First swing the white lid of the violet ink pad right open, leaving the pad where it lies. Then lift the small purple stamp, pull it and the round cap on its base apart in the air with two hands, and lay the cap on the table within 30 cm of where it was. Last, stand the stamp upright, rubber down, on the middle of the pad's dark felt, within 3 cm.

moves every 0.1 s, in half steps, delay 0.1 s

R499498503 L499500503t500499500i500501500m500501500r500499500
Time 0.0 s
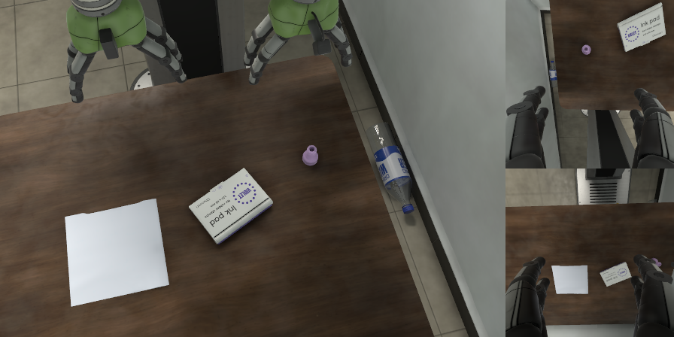C565 R452653360500600500597500524126t518426647i518574647m482574647r482426647e419618423 L515664376500600500403500477126t518574647i518426647m482426647r482574647e513621450

R498492496491484499500t500506500i500494500m500494500r500506500 Lt500494500i500506500m500506500r500494500
R497484488480458498500t500512500i500489500m500489500r500511500 Lt500488500i500512500m500512500r500488500
R498478484469438498500t500511500i500489500m500489500r500511500 L501498502t500489500i500512500m500512500r500488500
R495476483466434501500t500509499i500489499m500490499r500510499 Lt500491500i500511500m500511500r500489500
R495476483466436506500t500506500i500489500m500489500r500511500 Lt500494500i500504500m500504500r500496500
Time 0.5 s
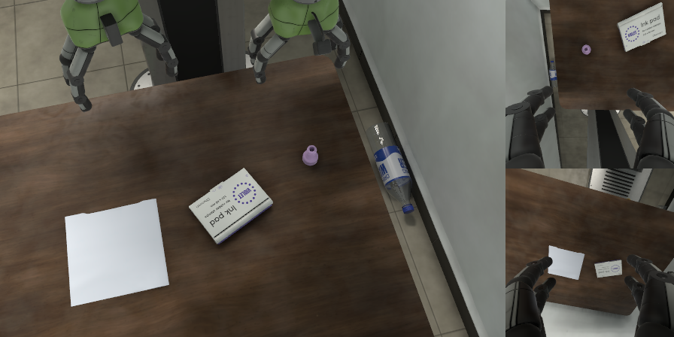C565 R452650356504599484585505553108t518438647i518562647m482562647r482438647e417621426 L515664376500600500403500477108t518562647i518439647m482439647r482561647e513621450

R494476481464436508500t500505500i500489500m500489500r500511500 Lt500495500i500504500m500504500r500496500
R496476480462438513500t500506500i500488500m500488500r500512500 Lt500503501i500506501m500506501r500494501
R496476480461440516500t500507500i500489500m500489500r500511500 Lt500491502i500524500m500524500r500476500
R497478482461440520500t500508500i500489500m500489500r500511500 Lt500499500i500501500m500501500r500499500
R495478483460442523500t500508500i500488500m500488500r500512500 Lt500492500i500508500m500508500r500492500
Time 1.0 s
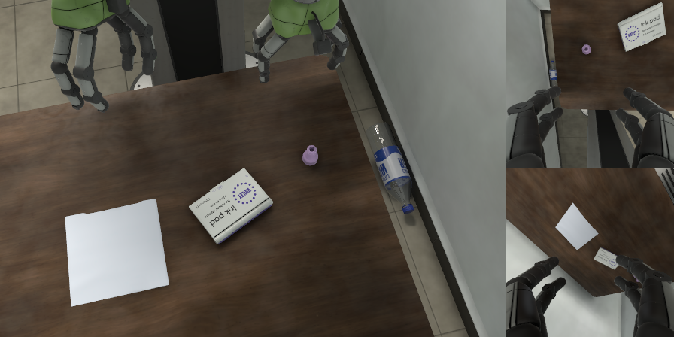C565 R451643350510590457542536584081t518448647i518545647m482546647r482454647e413627433 L515664376500600500403500477084t518555648i518454648m482454648r482546648e513621450

R497482486468458517500t500508500i500488500m500488500r500512500e486518523 Lt500502498i500489499m500489499r500511499
Rt500509500i500488500m500488500r500512500 Lt500502499
R499498498496496502500t500509500i500495500m500494500r500506500
Rt500511500i500495500m500495500r500505500
Rt500512500i500496500m500496500r500504500
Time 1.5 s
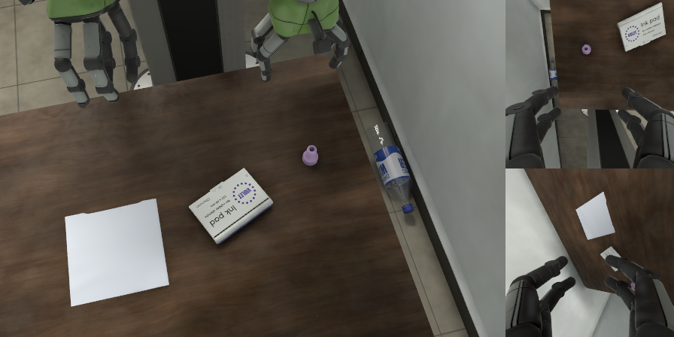C565 R451640347514582445516553583054t518461647i518531647m482531647r482469647e410630438 L515664376500600500403500477094t518555647i518446647m482446647r482554647e513621450

Rt500502500i500495499m500495499r500505499
Rt500510497i500481495m500481495r500519495 L502500499499498498500
Rt500504500i500499500m500499500r500501500 L506504500498496496500
Rt500509498i500491498m500491498r500509498 L513508499499494492500
Rt500500501i500508502m500508502r500492502 L521510498497490488500e500498504
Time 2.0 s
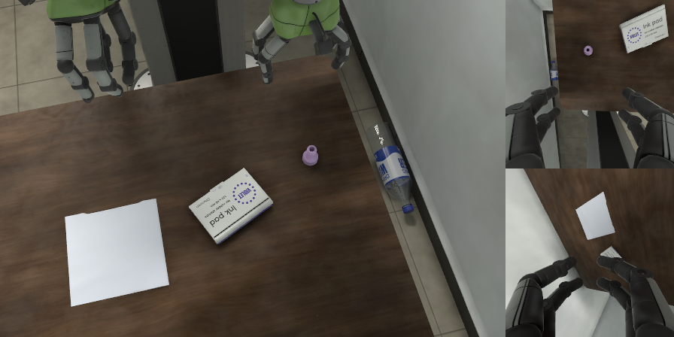C565 R451640347514582445516553583031t518474646i518520645m482520645r482480645e410630438 L516665376502600499403502475095t518555647i518445647m482445647r482555647e513622450

Ri500506501 L528512495496486484500e500498506
L533514495492482482500e500502506
Re500500500 L538516493492480480500e501510508
Re500496500 L544516491488478477500e501512508
L549514488485476474500
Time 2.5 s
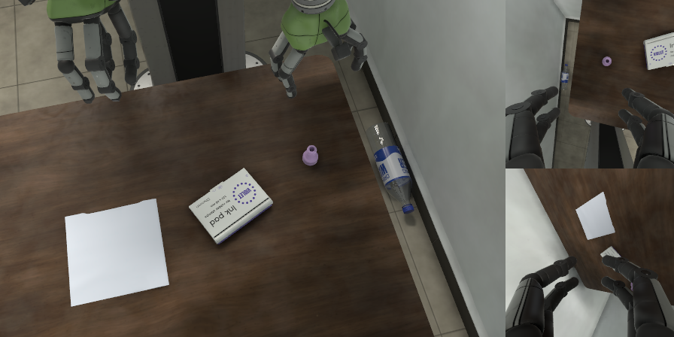C565 R451640347514582445516553583037t518474646i518526646m482526646r482474646e410630438 L525669374518598496409515461095t518555647i518445647m482445647r482555647e513623451

Rt500499500m500501500r500499500 L550512486482476471500e500510511
L553510482478474468500e501508513
L554508478472474468500
L554502473467474468500e502514514
L551496471461476468500
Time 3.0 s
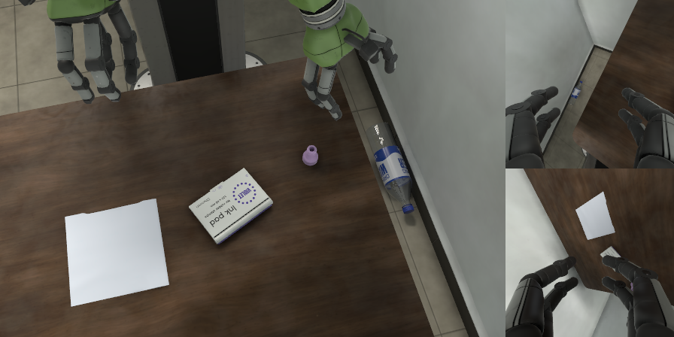C565 R451640347514582445516553583038t518473646i518527646m482527646r482473646e410630438 L539671368545588485427526437095t518555647i518445647m482445647r482555647e514626454

L545492466457480470500e501512519
Re500498500 L539488462452484472500e502514521
L531484459447488476500
L520482455442494481500e503516523
Re500498500 L505478450439500484500e505510522
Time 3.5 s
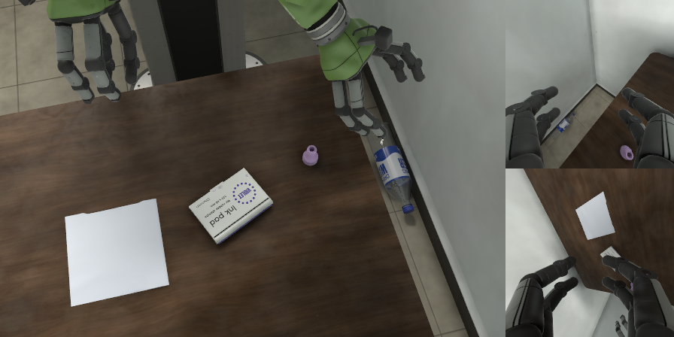C565 R451640347514582445516553583038t518473646i518527646m482527646r482473646e410629439 L550668358567564462444510418095t518555647i518445647m482445647r482555647e514630458

L491478447439506488500
L475476445438516495500e505514524
L457472442438526502500
Re500498500 L436470440440534507500e504512520
L417466435445544509500
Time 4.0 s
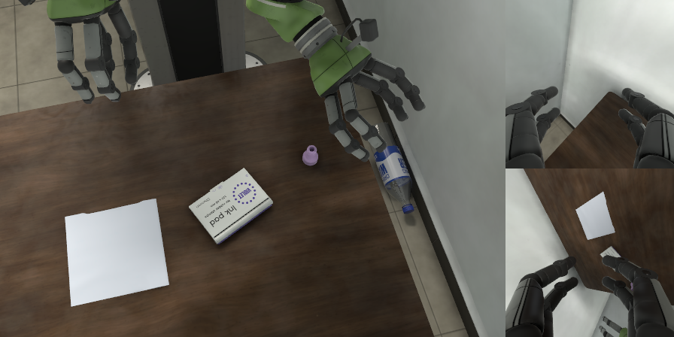C565 R451640347514582445516553583038t518473646i518527646m482527646r482473646e410629439 L544660342562531428435470430095t518556647i518445647m482445647r482555647e515633463

L396462432452556509500e502510506
L382458434461562505500e499506498
L373456440471566499500e497504488
L370454447481568491500e495506478
Re500498500 L373456455487566484500e493506473
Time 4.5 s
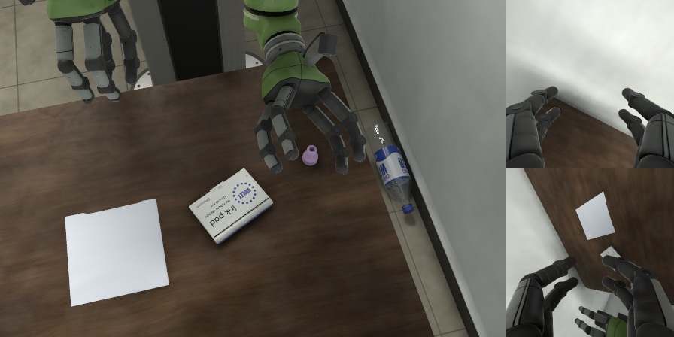C565 R451640347514582445516553583038t518473646i518527646m482527646r482473646e410629439 L514649325517504402415451483095t518556647i518445647m482445647r482555647e516636462

L379462463492564475500
L385472474497562471500
Re503514492 L396486484502558467500
L410500492505556465500
L426514500509550464500
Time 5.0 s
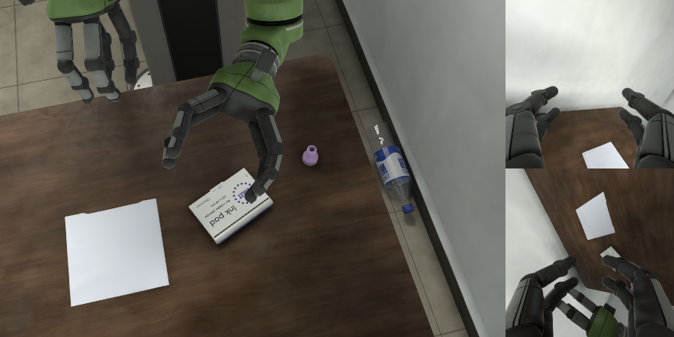C565 R451640347514582445516553583038t518473646i518527646m482527646r482473646e410630439 L483643317466503406410472532095t518556647i518445647m482445647r482555647e514634453

L442526507513546464500
L455536512517540463500
L471540514519536462500
L487542516522532463500
L501542519522526465500
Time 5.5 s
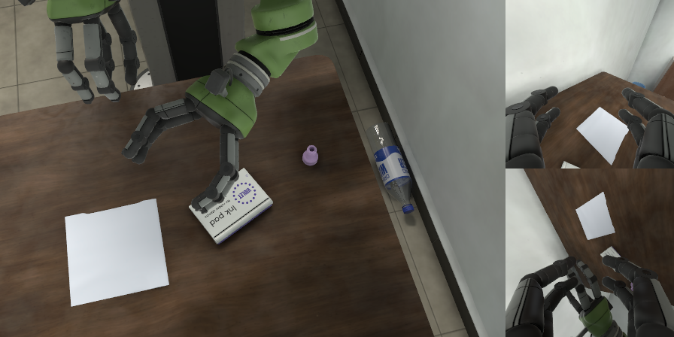C565 R451640347514582445516553583038t518473646i518527646m482527646r482473646e410631438 L470653320440530426421493561095t518556647i518445647m482445647r482555647e513629444

L512542519522522465500
L519540520521518467500
L525534518519514468500
L528530516518512471500
L530526516517510473500
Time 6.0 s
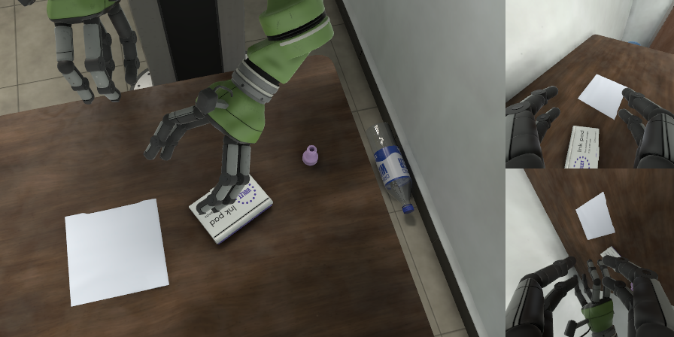C565 R451640347514582445516553583038t518473646i518527646m482527646r482473646e410631438 L475664325442560445432503574095t518556647i518445647m482445647r482555647e513624437

L532520515516508476500
L529516514513504479500
L526514511510504483500
L519510509508502488500
L514506507507502491500
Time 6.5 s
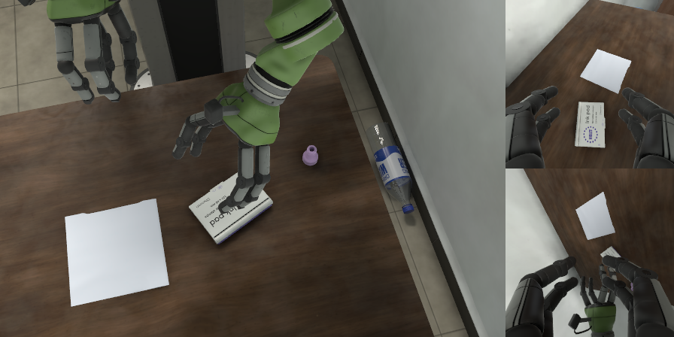C565 R451640347514582445516553583038t518473646i518527646m482527646r482473646e410631438 L483670328452576456437506578095t518556647i518445647m482445647r482555647e513621433

L509502505
hold
L502498504501500497500
hold
L499500503500500500500
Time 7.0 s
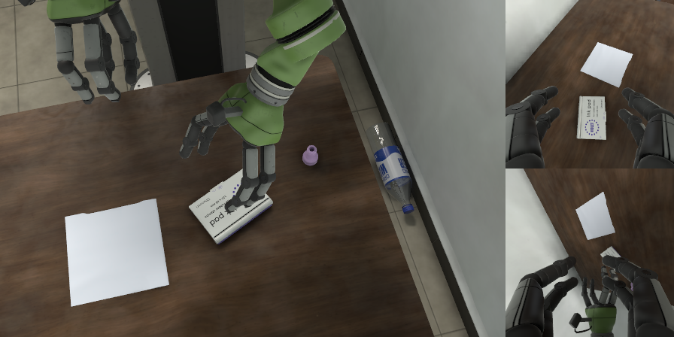C565 R451640347514582445516553583038t518473646i518527646m482527646r482473646e410631438 L485670329455579458438506578095t518556647i518445647m482445647r482555647e513621433

hold
R501506502e500506500 L500506500e500508500
R501522502e500522500 L501520502e500522500
R499538503e500538500 L501538502e500538500
R499548503e498548501 L501550502e500546500
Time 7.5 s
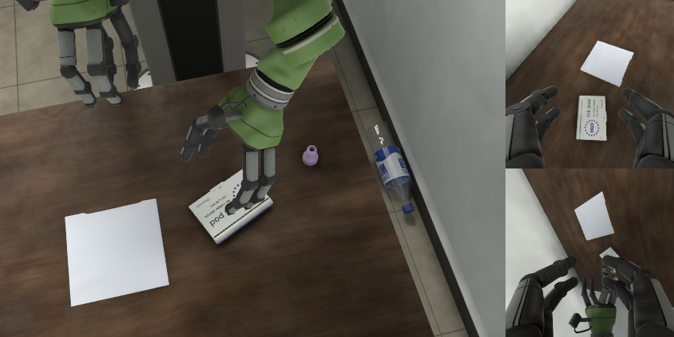C565 R451644347514582445516553583038t518473646i518527646m482527646r482473646e410632438 L484674329455579458438506578095t518556647i518445647m482445647r482555647e513622432

R501554502e499550503 L500554500e500550500
R501552502e498548501 L499550503e500548500
R501544502e500546500 L499544503e500546500
R499532503e502540495 L499532503e500542500
Re502524495 L501516502e500528500
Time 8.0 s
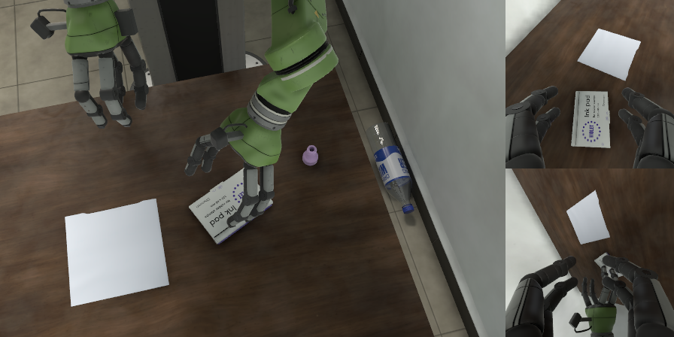C565 R451657347514582445516553583038t518473646i518527646m482527646r482473646e410645439 L484687329455579458438506578095t518556647i518445647m482445647r482555647e513635432

Le500510500
hold
L499500503
hold
R501500502 L499502503
L502524506
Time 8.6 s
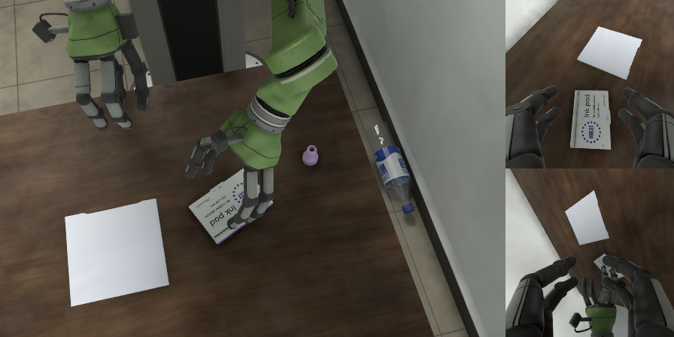C565 R451658347514582445516553583038t518473646i518527646m482527646r482473646e410648438 L484688329455579458438506578095t518556647i518445647m482445647r482555647e513638432

L505550511500502500500
L504558509
L502552504
L501540502
L501530502
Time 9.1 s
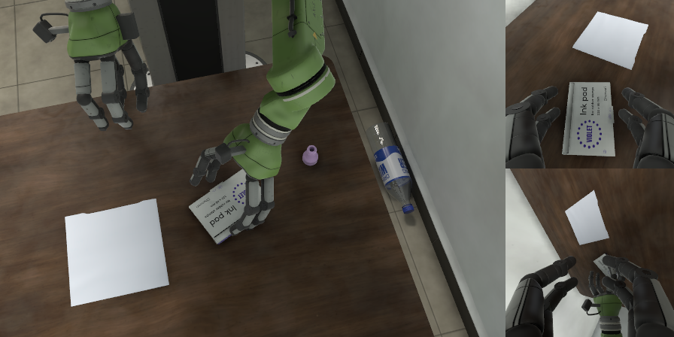C565 R451658347514582445516553583038t518473646i518527646m482527646r482473646e410648438 L485700330454579459439506579095t518556647i518445647m482445647r482555647e514642433

L501516502
hold
hold
hold
L499498503t500493500i500505500m500505500r500494500
L499496503t500487500i500511500m500511500r500489500
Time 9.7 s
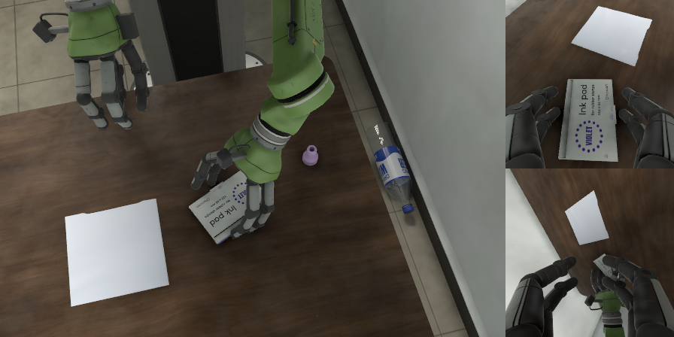C565 R451658347514582445516553583038t518473646i518527646m482527646r482473646e410648438 L485703330454579459438505579095t518555647i518445647m482445647r482555646e514643432

L499494503t500487500i500512500m500512500r500487500
Lt500493500i500512500m500512500r500488500
Lt500497500i500505500m500499500r500500501
Lt500498500i500504500r500501500
L501500502t500507500m500503500r500497500
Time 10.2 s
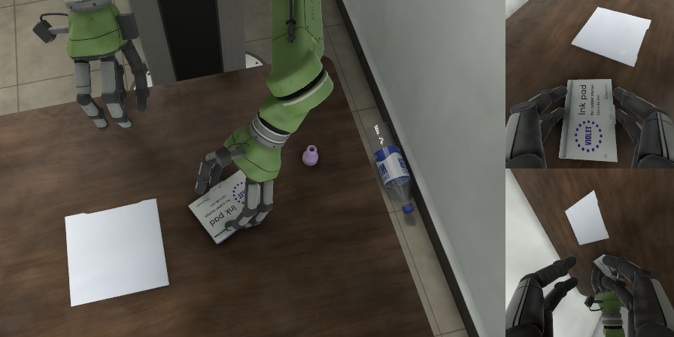C565 R451658347514582445516553583038t518473646i518527646m482527646r482473646e410648438 L485702331454579458439506579067t518542647i518459647m482453647r482547647e514643433

Lt500502500i500509499m500511500r500489499
Lt500496500i500516498m500519499r500481499
Lt500488499i500520496m500524497r500477497
Li500514497
Lt500496499i500506499m500521498
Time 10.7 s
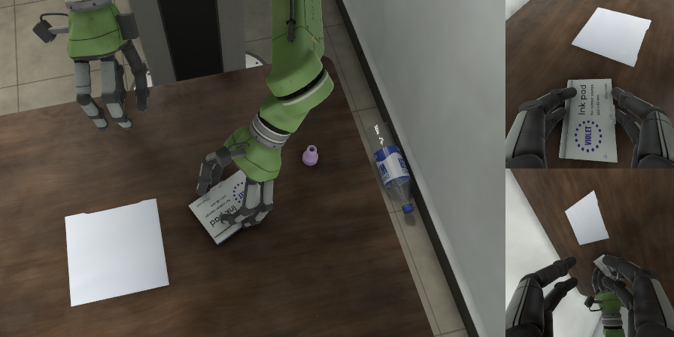C565 R451658347514582445516553583038t518473646i518527646m482527646r482473646e410648438 L485701330454579458439506579045t518537647i518476644m482457646r482543646e514643433

L499504503501500502500t500504500i500483503m500504500r500496500
Lm500502501r500500501
Lt500506501
L501502502499500498500t500504501i500493501r500500501
L502482499492500492500t500505500i500495500m500499500r500503500
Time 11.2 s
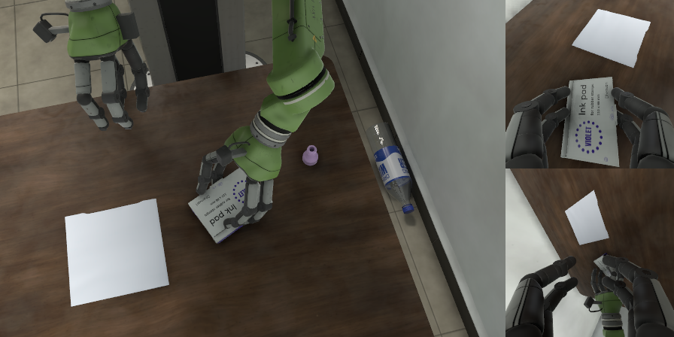C565 R451658347514582445516553583038t518473646i518527646m482527646r482473646e410648438 L485701330454578458438506579061t518540647i518463646m482460647r482539647e514643433

L505458496484500487500t500504500r500503500
L506440489475500482500t500501500
L510440487472500479500t500499500r500501500
L518446480472500479500t500498500m500499500
L523454473475500482500
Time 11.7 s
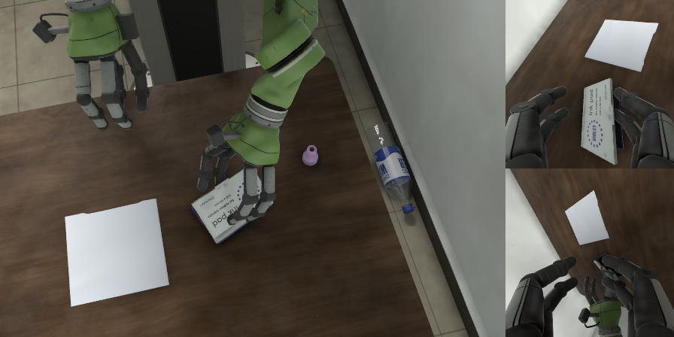C565 R451658347514582445516553583038t518473646i518527646m482527646r482473646e410648438 L487690327465575444441529576068t518543647i518459646m482459647r482542647e513642439

L530468462484500487500
L534484456
L537500452497500499500
L537512454
L534522458
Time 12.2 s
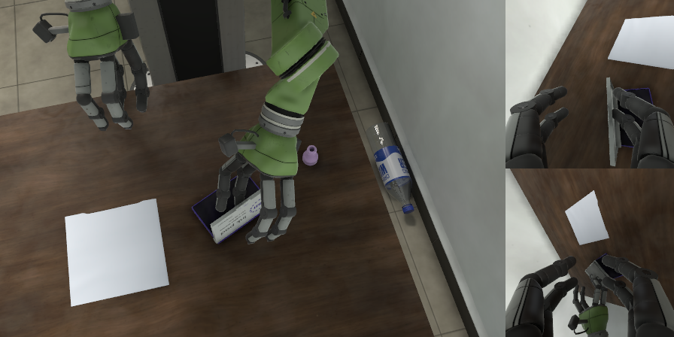C565 R451658347514582445516553583038t518473646i518527646m482527646r482473646e410648438 L496685316470572437444540572067t518542647i518459646m482459647r482542647e514641434

L529528466
L518520482
L507506495
hold
hold
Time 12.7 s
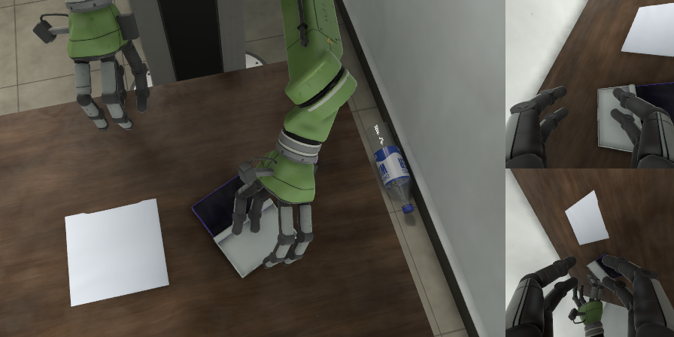C565 R451658347514582445516553583038t518473646i518527646m482527646r482473646e410648438 L501689310470572437444540572067t518542647i518459646m482459647r482542647e515642426

hold
hold
R499500492484480513500e493518509 L507496521493514479500t500494500i500506500m500506500r500494500e500498500
R496502484466458527500 L516490543490528459500t500489500i500511500m500511500r500489500
R496502484458450535500 L521486556487536451500t500488500i500512500m500512500r500488500
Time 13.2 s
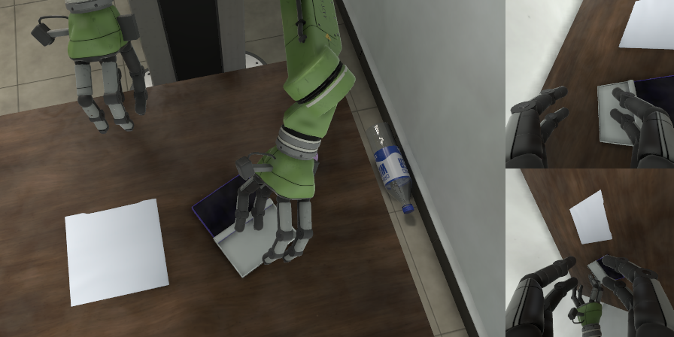C565 R451658346514579440505560580038t518473646i518527646m482527646r482473646e410649439 L502689312473573437453547575062t518539647i518461646m482461647r482539647e515642428

R496498484457452537500 L520484554488536451500t500488500i500512500m500512500r500488500
R497500482456454540500 L519490553490538450500
R495502478454458541500 L519490551492538449500t500495499i500507499m500507499r500493499
R495504478453462543500 L521492552493538451500t500498500i500501500m500502500r500498500
R496504480453464548500 L521492552495538450500i500501500m500502500r500499500
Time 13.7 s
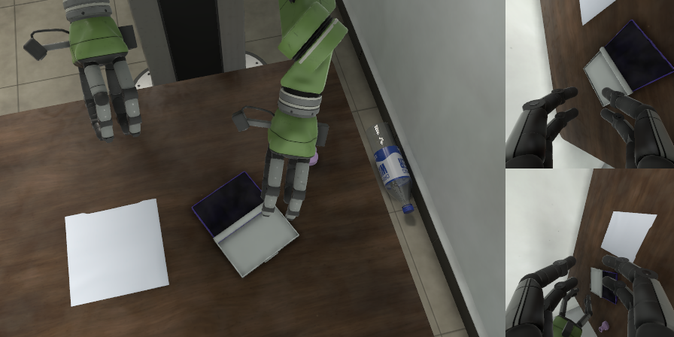C565 R450658340519557420453577543038t518473646i518527646m482527646r482473646e403653450 L508686326485576437505564576033t518524646i518475646m482476646r482525646e514643441

R496502480453468550500 L521494552495536450500t500494498i500508498m500508498r500492498
R496504480453472550500 L519496553497536450500t500498500i500501500m500502500r500498500
R496504480451476550500 L519500553499538451500t500497499i500503499m500504499r500496499
R495502478452478552500 L521504550501538450500t500494499i500508498m500509498r500491498
R495502478451482555500 L521508550502538452500t500501501i500500501m500498501r500501501
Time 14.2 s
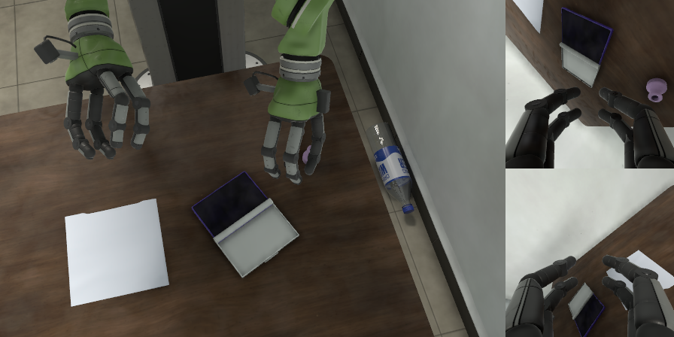C565 R449658334522530407416554497038t518473646i518527646m482527646r482473646e400653458 L514685340498578437556553564026t518521646i518479645m482480646r482521646e513643455

R495502476451488555500 L521510550504538451500
R497504477452492557500 L521510550504538451500i500495502
R498504479455494553500 L519514553505536450500
R499502487471496534500 L519514553506536452500m500499500
L519514546508534456500
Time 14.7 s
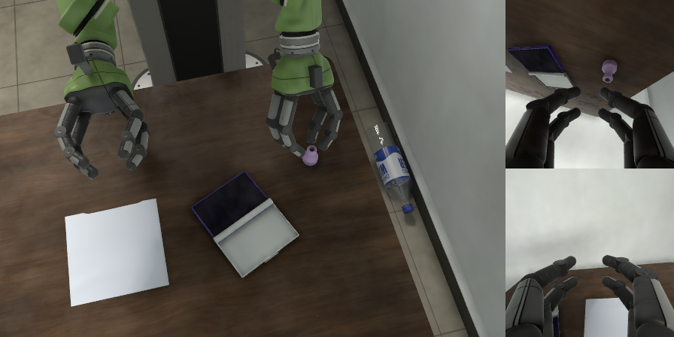C565 R448658328524502403403502476038t518473646i518527646m482527646r482473646e402657459 L519688353512578438591517539028t518522647i518478647m482478647r482522647e514643468

L512508530506522472500
L505502511502508488500
hold
hold
L503516492e498518490
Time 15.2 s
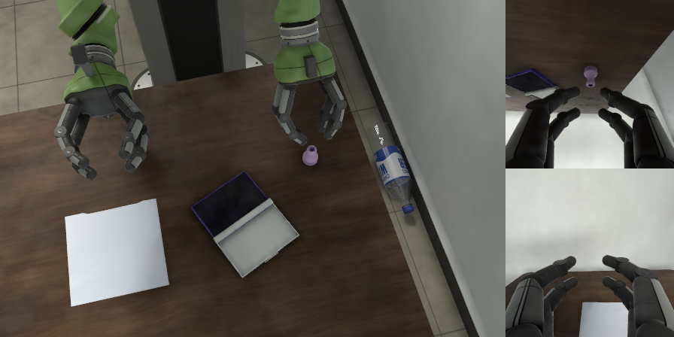C565 R448658328524500403403500476038t518473646i518527646m482527646r482473646e403658459 L522689358517577438597500526028t518522647i518478647m482478647r482522647e514642474

R500500500e500502500 L507530484e496534484
Re499500498 L506534482
L504528483
L505526485
L504524488
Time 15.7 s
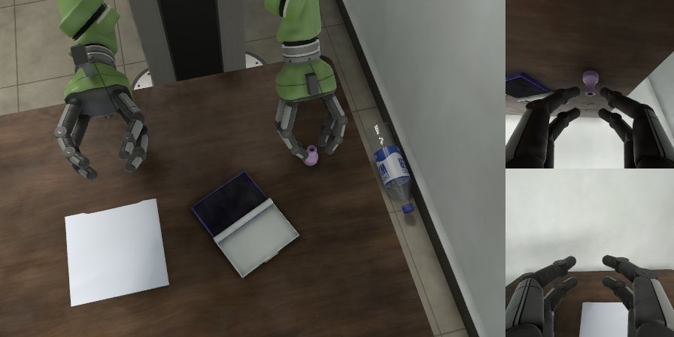C565 R448658328524500403403500476038t518473646i518527646m482527646r482473646e403658459 L523696355517577438596500526028t518522647i518478647m482478647r482522647e514647470

L501514493
L501504497
hold
hold
Lt500496500i500503500m500503500r500497500
Lt500494500i500505500m500505500r500495500
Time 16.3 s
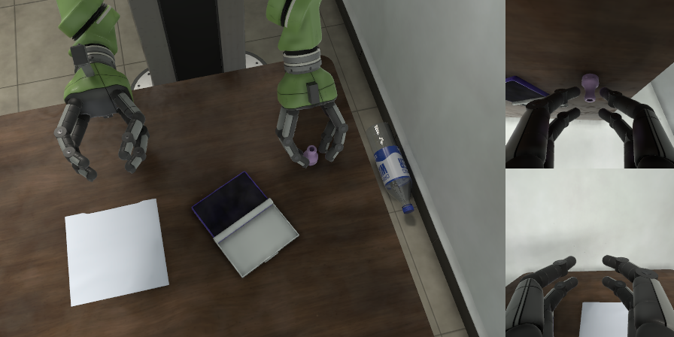C565 R448658328524500403403500476038t518473646i518527646m482527646r482473646e403658459 L523699353517577438596500526028t518522647i518478647m482478647r482522647e514649469

Lt500494500m500505500r500495500
Lt500494500i500505500m500505500r500495500
Lt500494500i500505500m500505500r500495500
Lt500494500i500505500m500505500r500495500
Lt500494500i500505500m500505500r500494500
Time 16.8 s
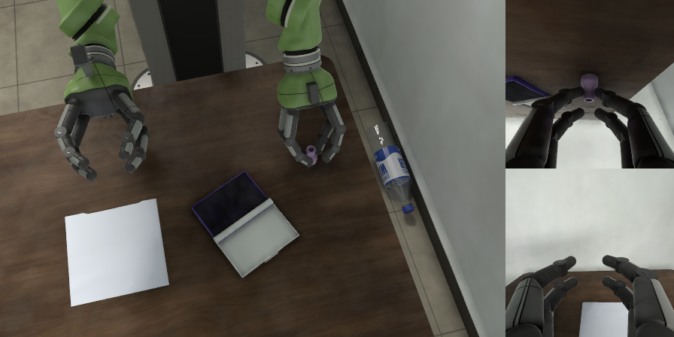C565 R448658328524500403403500476038t518473646i518527646m482527646r482473646e403658459 L523699353517577438596500526012t518512647i518485647m482485647r482515647e514649469

Lt500500499i500500499m500505500r500494500
Li500500499m500505500r500494500
Lm500506500r500494500
Lm500506500r500495500
Lt500496498i500506498m500505497r500495497
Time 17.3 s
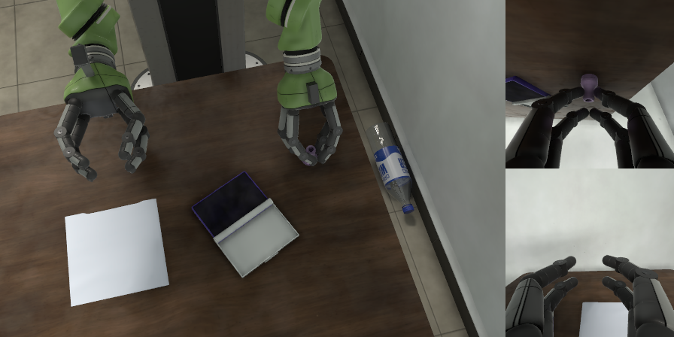C565 R448658328524500403403500476038t518473646i518527646m482527646r482473646e403658459 L523699353517577438596500526012t518512647i518484647m482492647r482507647e514649469

Lt500489496i500516494m500514492r500486492
Lt500486495i500519492m500517490r500482490
Lt500487495r500483491
Lt500487494i500519492m500517491r500482491
hold
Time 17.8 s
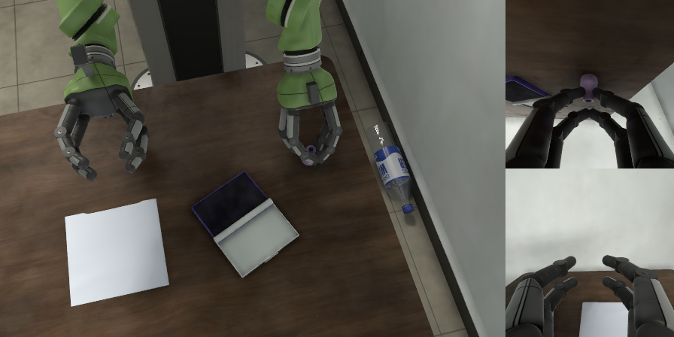C565 R448658328524500403403500476038t518473646i518527646m482527646r482473646e403658459 L523699353517577438596500526008t518510646i518487646m482494646r482505646e514649469

Lt500487493i500520491m500518490r500482490
Lt500486493r500481490
L500494500i500521490m500519489r500481489
L500472500m500520489r500480489e500502500
L499448498501502502500t500485493i500522490e500508494
L497434486508504514500r500479488e493508466
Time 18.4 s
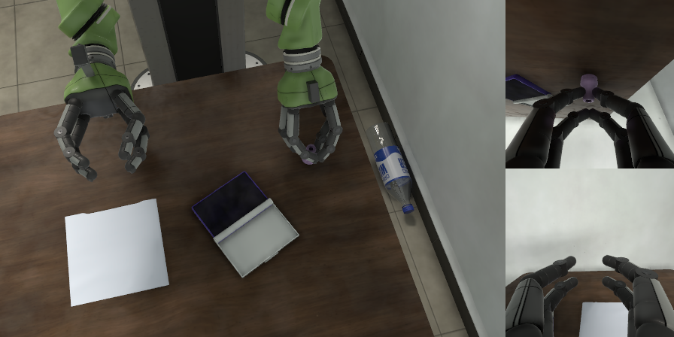C565 R448658328524500403403500476038t518473646i518527646m482527646r482473646e403658459 L523697353517577438596500526007t518510646i518487646m482494645r482505646e514649469

R505500502 L495432472513508527500t500483491i500525488m500523487r500477486e490498435
R533502506e497502497 L491440458517514536500e496490411
R561502512 L489452453519516542500
R577500518 L490456450521518545500
R579500519500500500500 L493458451521518545500
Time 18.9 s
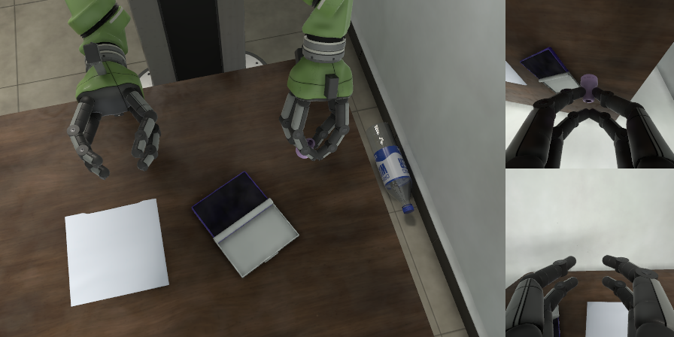C565 R454658329524500403403500476038t518473646i518527646m482527646r482473646e399659455 L521682346493584447596521520007t518510646i518487646m482494645r482504645e513648453

R579500517501494497500e493520447 L494458453519516546500
R580502515504486494500e507518458 L492460454519516546500
R577506509507476491500e513510475 L492460454516516545500
R573508504509468485500e519506488 L492458454515516546500
R562512498508462482500 L490462454515516546500
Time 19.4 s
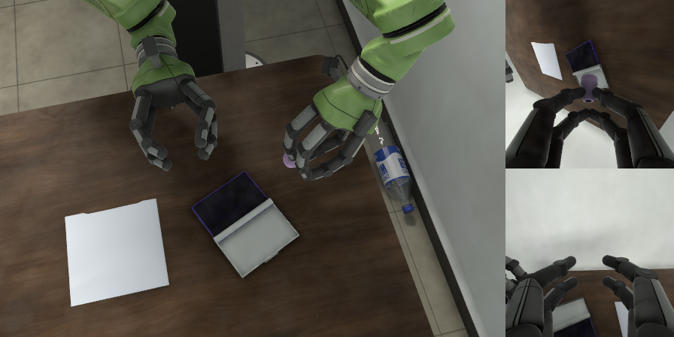C565 R475659333532501405405505468038t518473646i518527646m482527646r482473646e398664443 L517672334452581466583555513007t518510646i518487646m482494645r482504645e522638426

R550512497508462482500 L489464457516514543500
R533506497504470483500 L491470467512510534500
R520502501499478487500 L493478479508506525500
R514504503498482490500 L495486487505506517500
R511502500498486490500 L495486487502504516500
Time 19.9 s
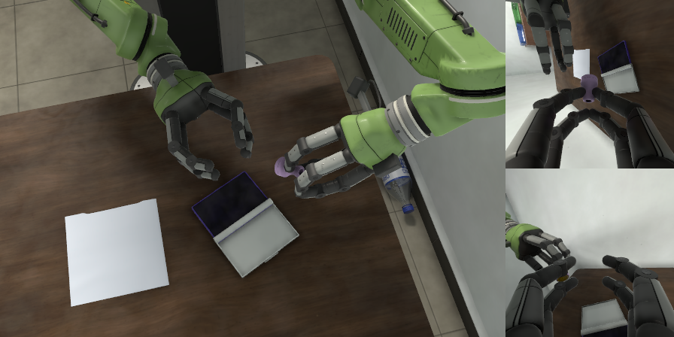C565 R488661332557500418419519444038t518473646i518527646m482527646r482473646e403663443 L514664324424562482561578513007t518510646i518487646m482494645r482504645e532628407

R510502498498488490500 L494486485502504516500
R517502495499482487500e510458492 L493482477507506523500e522490454
R530506494499472481500 L492474464510510535500e530484431
R540512492496464476500e524498479 L493476466509510533500e528484437
R541514490493464473500 L497484482505504517500
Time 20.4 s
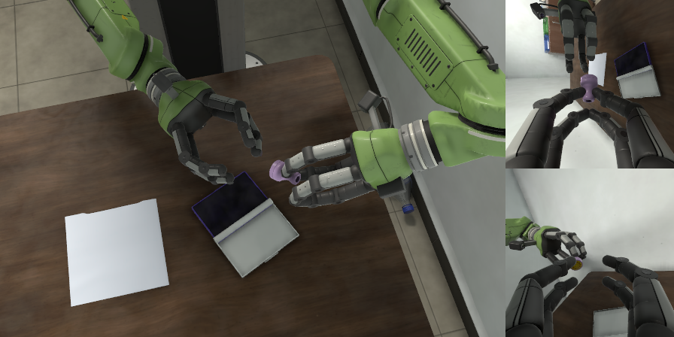C565 R493662331568491427431527432038t518473646i518527646m482527646r482473646e408654439 L512659319412546490544588514007t518510646i518487646m482494645r482504645e537624395

R529508492493472477500
R513500499497486486500
hold
hold
hold
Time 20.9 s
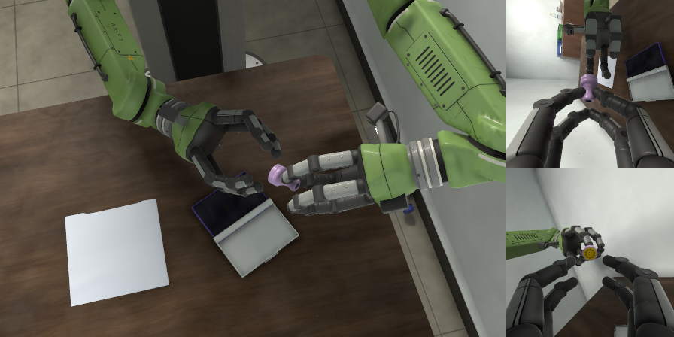C565 R500664330578478442450534420038t518473646i518527646m482527646r482473646e414657431 L511657316408539493538591516007t518510646i518487646m482494645r482504645e539623391

hold
hold
hold
hold
R514492492498498501500e511488480 Le502488495
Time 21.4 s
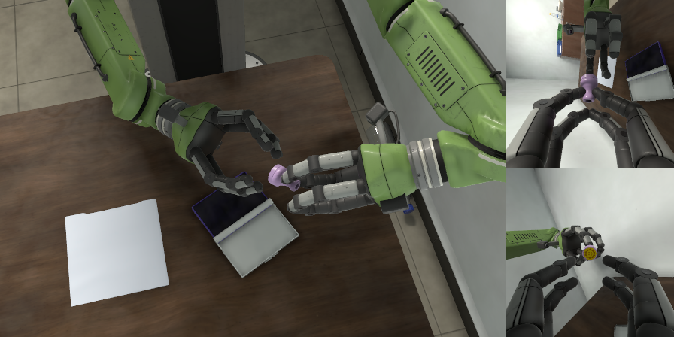C565 R500664330578478442450534420038t518473646i518527646m482527646r482473646e414657431 L512657316408539493538591516007t518510646i518487646m482494645r482504645e539623391

R527488480
R529486477500498500500
R522494485
R512492493
hold
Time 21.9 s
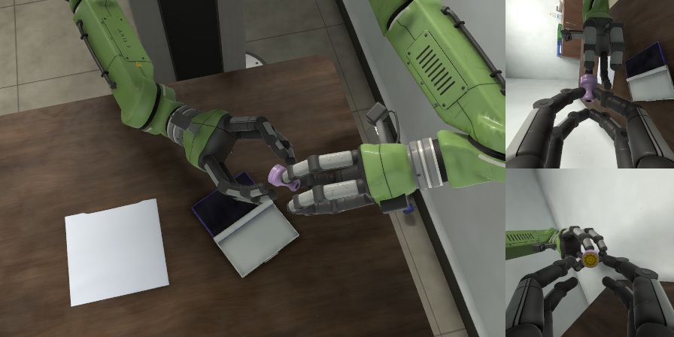C565 R505662326579478443451533419038t518473646i518527646m482527646r482473646e417656426 L512657316408539493538591516007t518510646i518487646m482494645r482504645e539621391

hold
hold
R498500501
hold
Rt500505500i500495500m500495500r500505500
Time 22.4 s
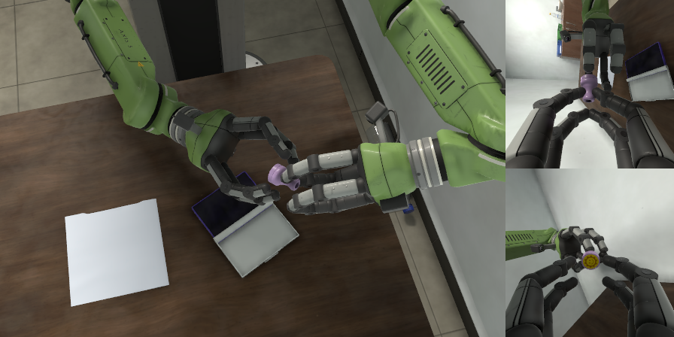C565 R506662325579478443451533419038t518473646i518527646m482527646r482473646e418656425 L512657316408539493538591516007t518510646i518487646m482494645r482504645e539621391

R499498498t500510500i500489500m500489500r500511500
Rt500511500i500489500m500489500r500511500
R500498500t500503500i500495499m500494499r500506499
Rt500507497i500487495m500489496r500511496
Rt500513494i500479491m500483492r500517492
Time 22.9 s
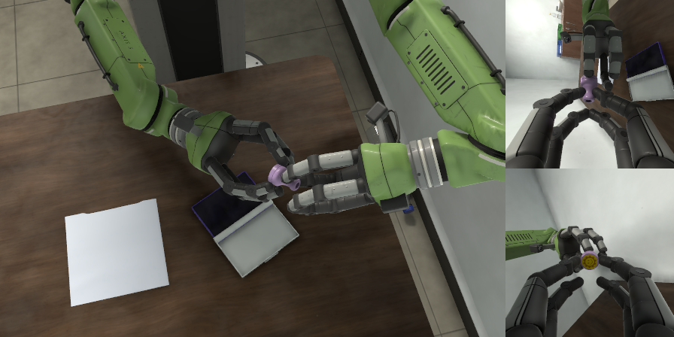C565 R506662325579478443451533419024t518480647i518520647m482517646r482483646e418656425 L512657316408539493538591516007t518510646i518487646m482494645r482504645e539621391

Rt500515494i500479491m500483492r500517492
Rt500517493i500476490m500487494r500513494
Rt500517494i500476491m500491497r500509497
hold
Rt500516494
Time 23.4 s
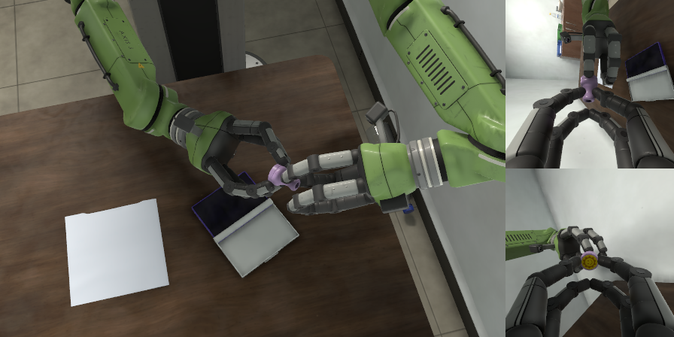C565 R506662325579478443451533419022t518481646i518519646m482506641r482494641e418656425 L512657316408539493538591516007t518510646i518487646m482494645r482504645e539621391

R497498503
hold
hold
hold
R497498503 L500498500
R495498504e500498500 L504498498e505506491
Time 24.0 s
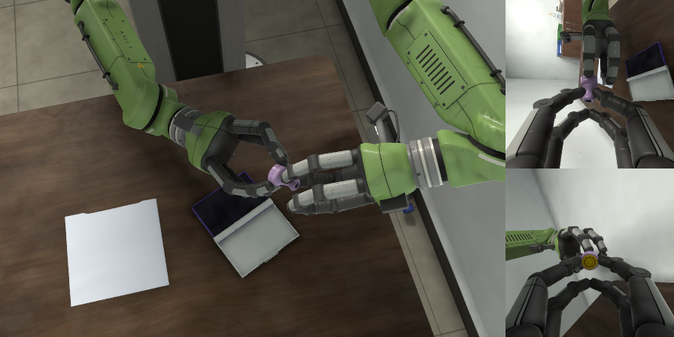C565 R506662325579478443451533419022t518482646i518519647m482506642r482494642e418656425 L512657316408539493538591516007t518510646i518487646m482494645r482504645e539621391

R492500508e500496500 L508496494e509506490
R489502509e499494503 L514494492e512502487
R487502510e499494503 L517492489e514496481
R487502510e499494503 L519492488e516496481
L512494493e512498487
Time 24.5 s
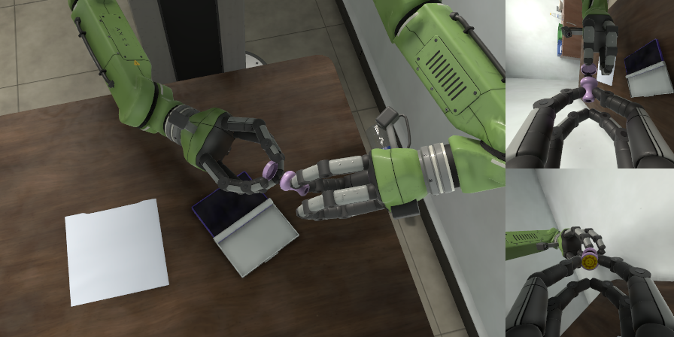C565 R504662326579478443451533419022t518482646i518519647m482506642r482494642e417655426 L514656314408539493538591516007t519510646i518487646m482494645r482504645e541622389

L504496498e504500494
R499498503e501500497 L499498503e501502497
hold
hold
hold
R499498503
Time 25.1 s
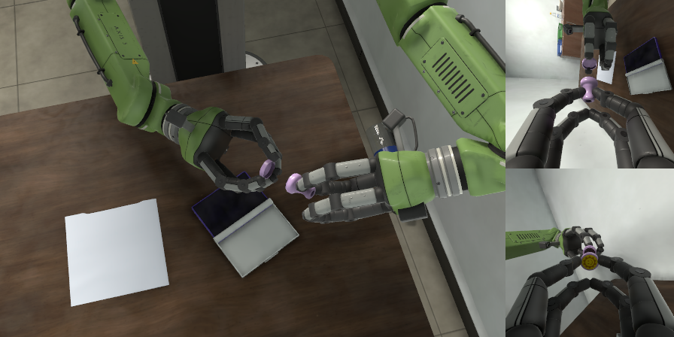C565 R503663327579478443451533419022t518482646i518519647m482506642r482494642e417654427 L516655313408539493538591516007t519510646i518487646m482494645r482504645e542622387

L497498503
hold
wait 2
R465512521515498520500e481484538 L485510511488502492500
R432526539530498542500 L473524518473502483500
R413530547538500549500 L466528523469504478500
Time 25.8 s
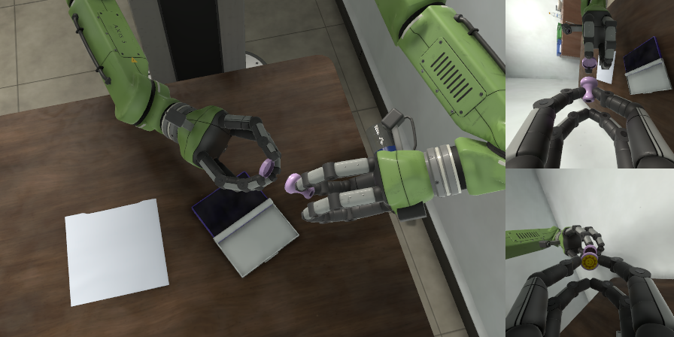C565 R501664328581484443450534420022t518482646i518519647m482506642r482494642e415653430 L515656313409541492540591513007t519510646i518487646m482494645r482504645e541623389

R420528546538500549500e488432561 L467528524469504478500
R425532544538498551500e495472552 L469528519469504478500
R427538543543498556500 L468536517469504476500
R431540548544500560500 L466534518468506474500
R439540551544502560500 L465534521469508472500
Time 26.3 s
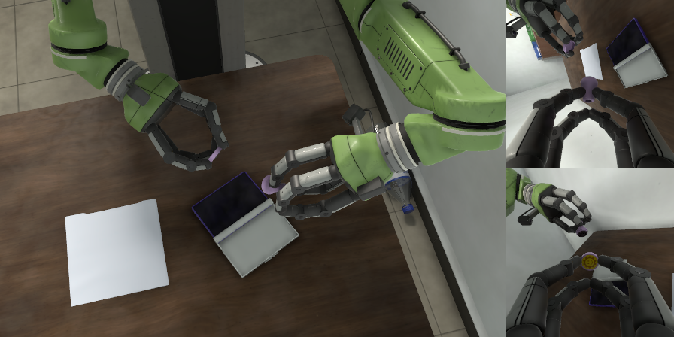C565 R481674341576540448436533431022t518482646i518519647m482506642r482494642e411641446 L507665318419555481558581486007t519510646i518487646m482494645r482504645e532638402

R450540557544500560500e495502478 L464534523469508472500e479522528
R460540560546498559500 L463534522469508472500
R466540559546498559500 L463534522469508472500
R469542560546498559500 L466536523471508471500
R469542560544498560500 L467534520473510470500
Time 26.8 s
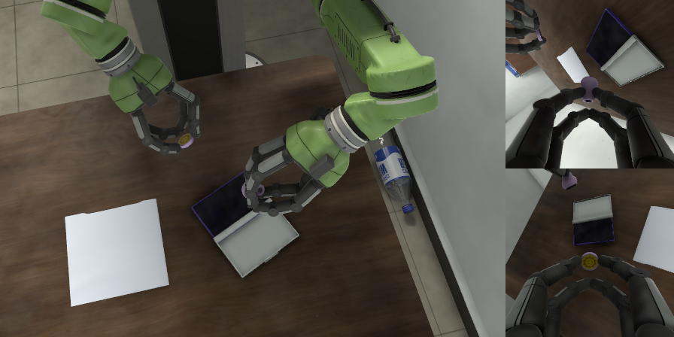C565 R467686355542587473421520442022t518482646i518519647m482506642r482494642e410640442 L499675323433567470573556462007t519510646i518487646m482494645r482504645e522647415

R469544560544498560500 L466534523472510468500
R473546550538496551500e517482458 L464534523472510468500e474544552
R483554537528496536500 L464534523474510469500
R492556523517498521500 L465534521474510469500
R497548510 L465536521476510467500
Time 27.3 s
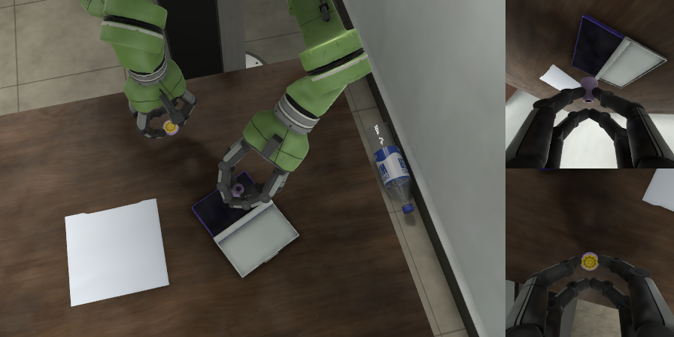C565 R458699369498600505417501445022t518482646i518519647m482506642r482494642e415635429 L490684328450575457580522445007t519510646i518487646m482494645r482504645e515657429

R500530504 L473526518480510473500
R501512502 L485512511
hold
L500500500500500500500
hold
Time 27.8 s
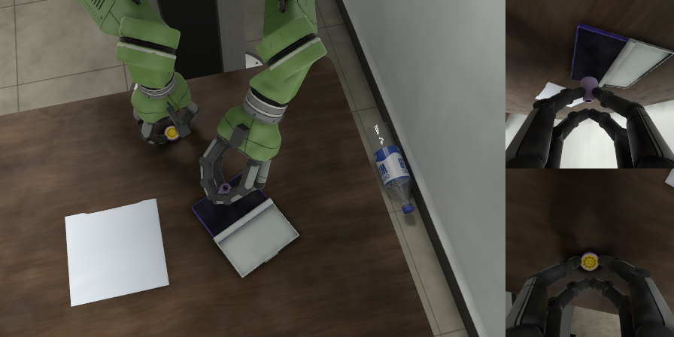C565 R458705370494600508417500445022t518482646i518519646m482506642r482494642e416637427 L485690331460577450578500438007t519510646i518487646m482494645r482504645e513660437

hold
hold
Rt500512496i500481493m500493497r500507497 L502514504
Rt500504499i500493498m500498499r500502499 L502530506
Rt500499500i500501500m500501500r500499500 L502532506
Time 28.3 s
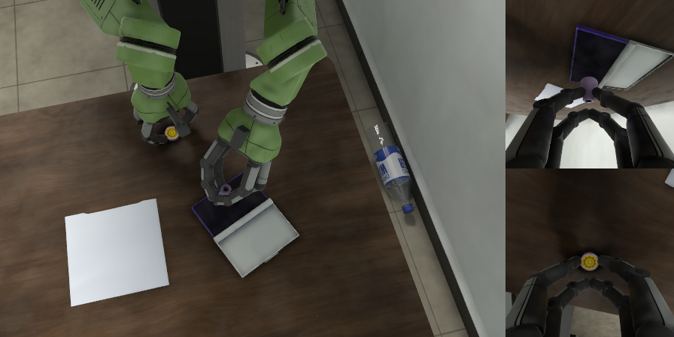C565 R458705370494600508417500445022t518481646i518519646m482506642r482494642e416637427 L485692331460577450578500438007t519510646i518487646m482494645r482504645e513660437

Rm500501500r500499500 L502522504
Rt500499500i500502500m500502500r500498500 L501514502
Rt500498500i500503500m500502500r500498500 L499512503
R499502503t500494500i500506500m500508501r500492501 L498508501
Rt500490500i500509501m500515503r500485503
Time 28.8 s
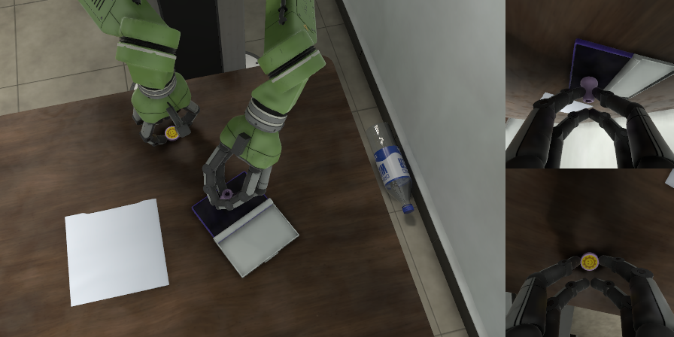C565 R458705370494600508417500445026t518479646i518521646m482509643r482491643e416637427 L485697331460577450578500438007t519510646i518487646m482494645r482504645e513662438

Rt500490500i500510500m500515503r500485503
Rt500491500i500509501m500512503r500488503
Ri500508501
R499502503t500499500i500502501m500504501r500496501
R499494503t500502500i500498500m500498499r500502499 Lt500491496i500514495m500513494r500487494
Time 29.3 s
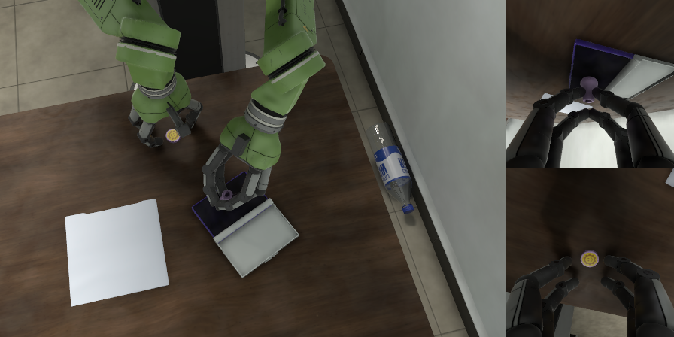C565 R458705370494600508417500445046t518467646i518529646m482526647r482474647e416637427 L485697331460577450578500438007t518510646i518487646m482494645r482504645e513662438

R499480503t500509499i500489498m500489497r500511497e500500500 Lt500499500i500502500m500501500r500499500
R494462502t500515497i500480495m500480494r500520494e496504506 Lt500501500i500499500m500499500r500501500e500502500
R486450502495500498500t500516496i500478493m500480493r500520493e489508515 Lt500501500i500499500m500499500r500501500e500498500
R475444502490500496500t500498501i500508502m500510502r500490502e481510527 Lt500502499i500498499m500499499r500501499e500494500
R465442504487500495500t500492503m500518505r500482505e477512538 Lt500502499i500498499m500498499r500502499e500494500
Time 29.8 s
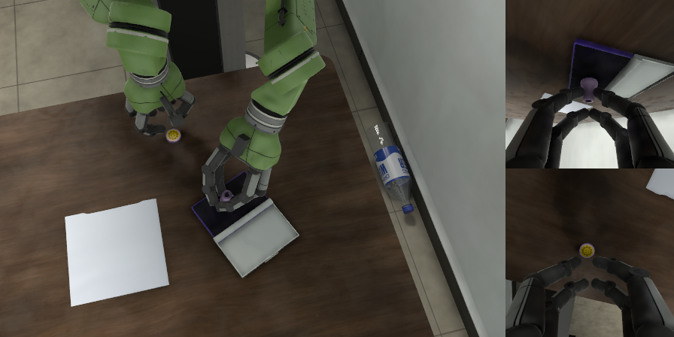C565 R456697370496600505417500445011t518483643i518510641m482508641r482492641e415638429 L485697331460577450578501438012t518512646i518485647m482492646r482507646e513662438

R458442504486500493500i500516505m500518505r500482505e478514541 L503492507t500509500i500492500m500490500r500512500e500496500
R456440503484500493500 L513480516t500512501i500488501m500484501r500517501
R464450502487500495500 L522464528i500491501r500515501
R481472501 L527442534i500496500
R494494502498500501500 L529428538i500501500m500496500r500504500
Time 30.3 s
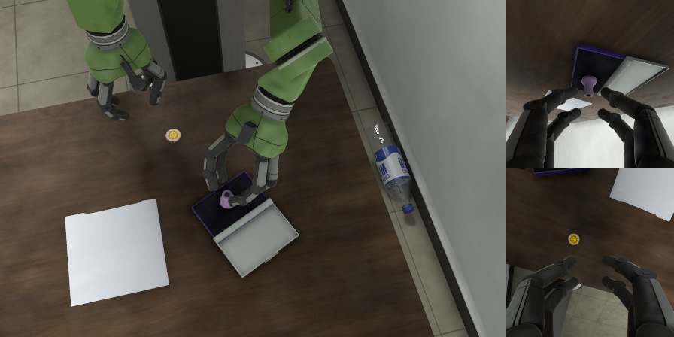C565 R446683370502600493417498445037t518473647i518526647m482527646r482473646e410639440 L489692335460577450578500438034t518524647i518474647m482478646r482522646e513661441

Re500500500 L529420540i500501500e502492514
L524432531
L511462517
hold
hold
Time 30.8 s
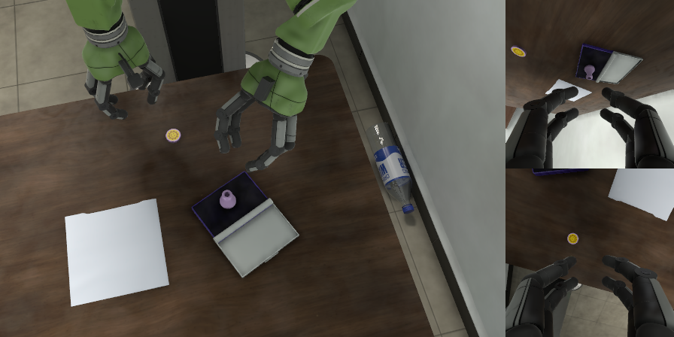C565 R446683370502600493417497445037t518473647i518526647m482527646r482473646e409639440 L494677342460577450579500438034t518525647i518475647m482475646r482525646e514658444

L500500500
hold
hold
R502500499 L503500501
hold
hold
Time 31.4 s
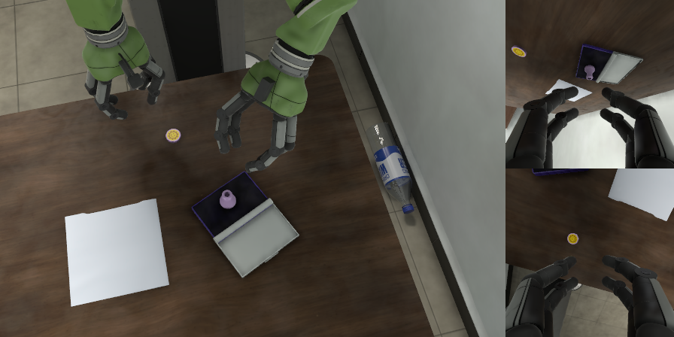C565 R446683370502600493417497445037t518473647i518526647m482527646r482473646e409639440 L494677342460577450578500438034t518525647i518475647m482475646r482525646e514658444

hold
hold
hold
hold
hold
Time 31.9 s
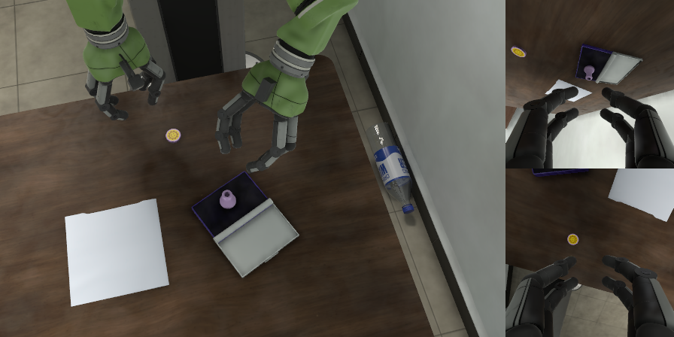C565 R446683370502600493417497445037t518473647i518526647m482527646r482473646e410639440 L494677342460577450578500438034t518525647i518475647m482475646r482525646e514658444

hold
hold
hold
hold
hold
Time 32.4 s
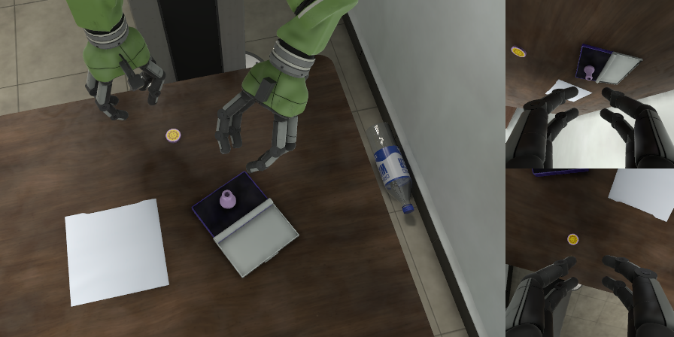C565 R446683370502600493417497445037t518473647i518526647m482527646r482473646e410639440 L494677342460577450578500438034t518525647i518475647m482475646r482525646e514658444

done
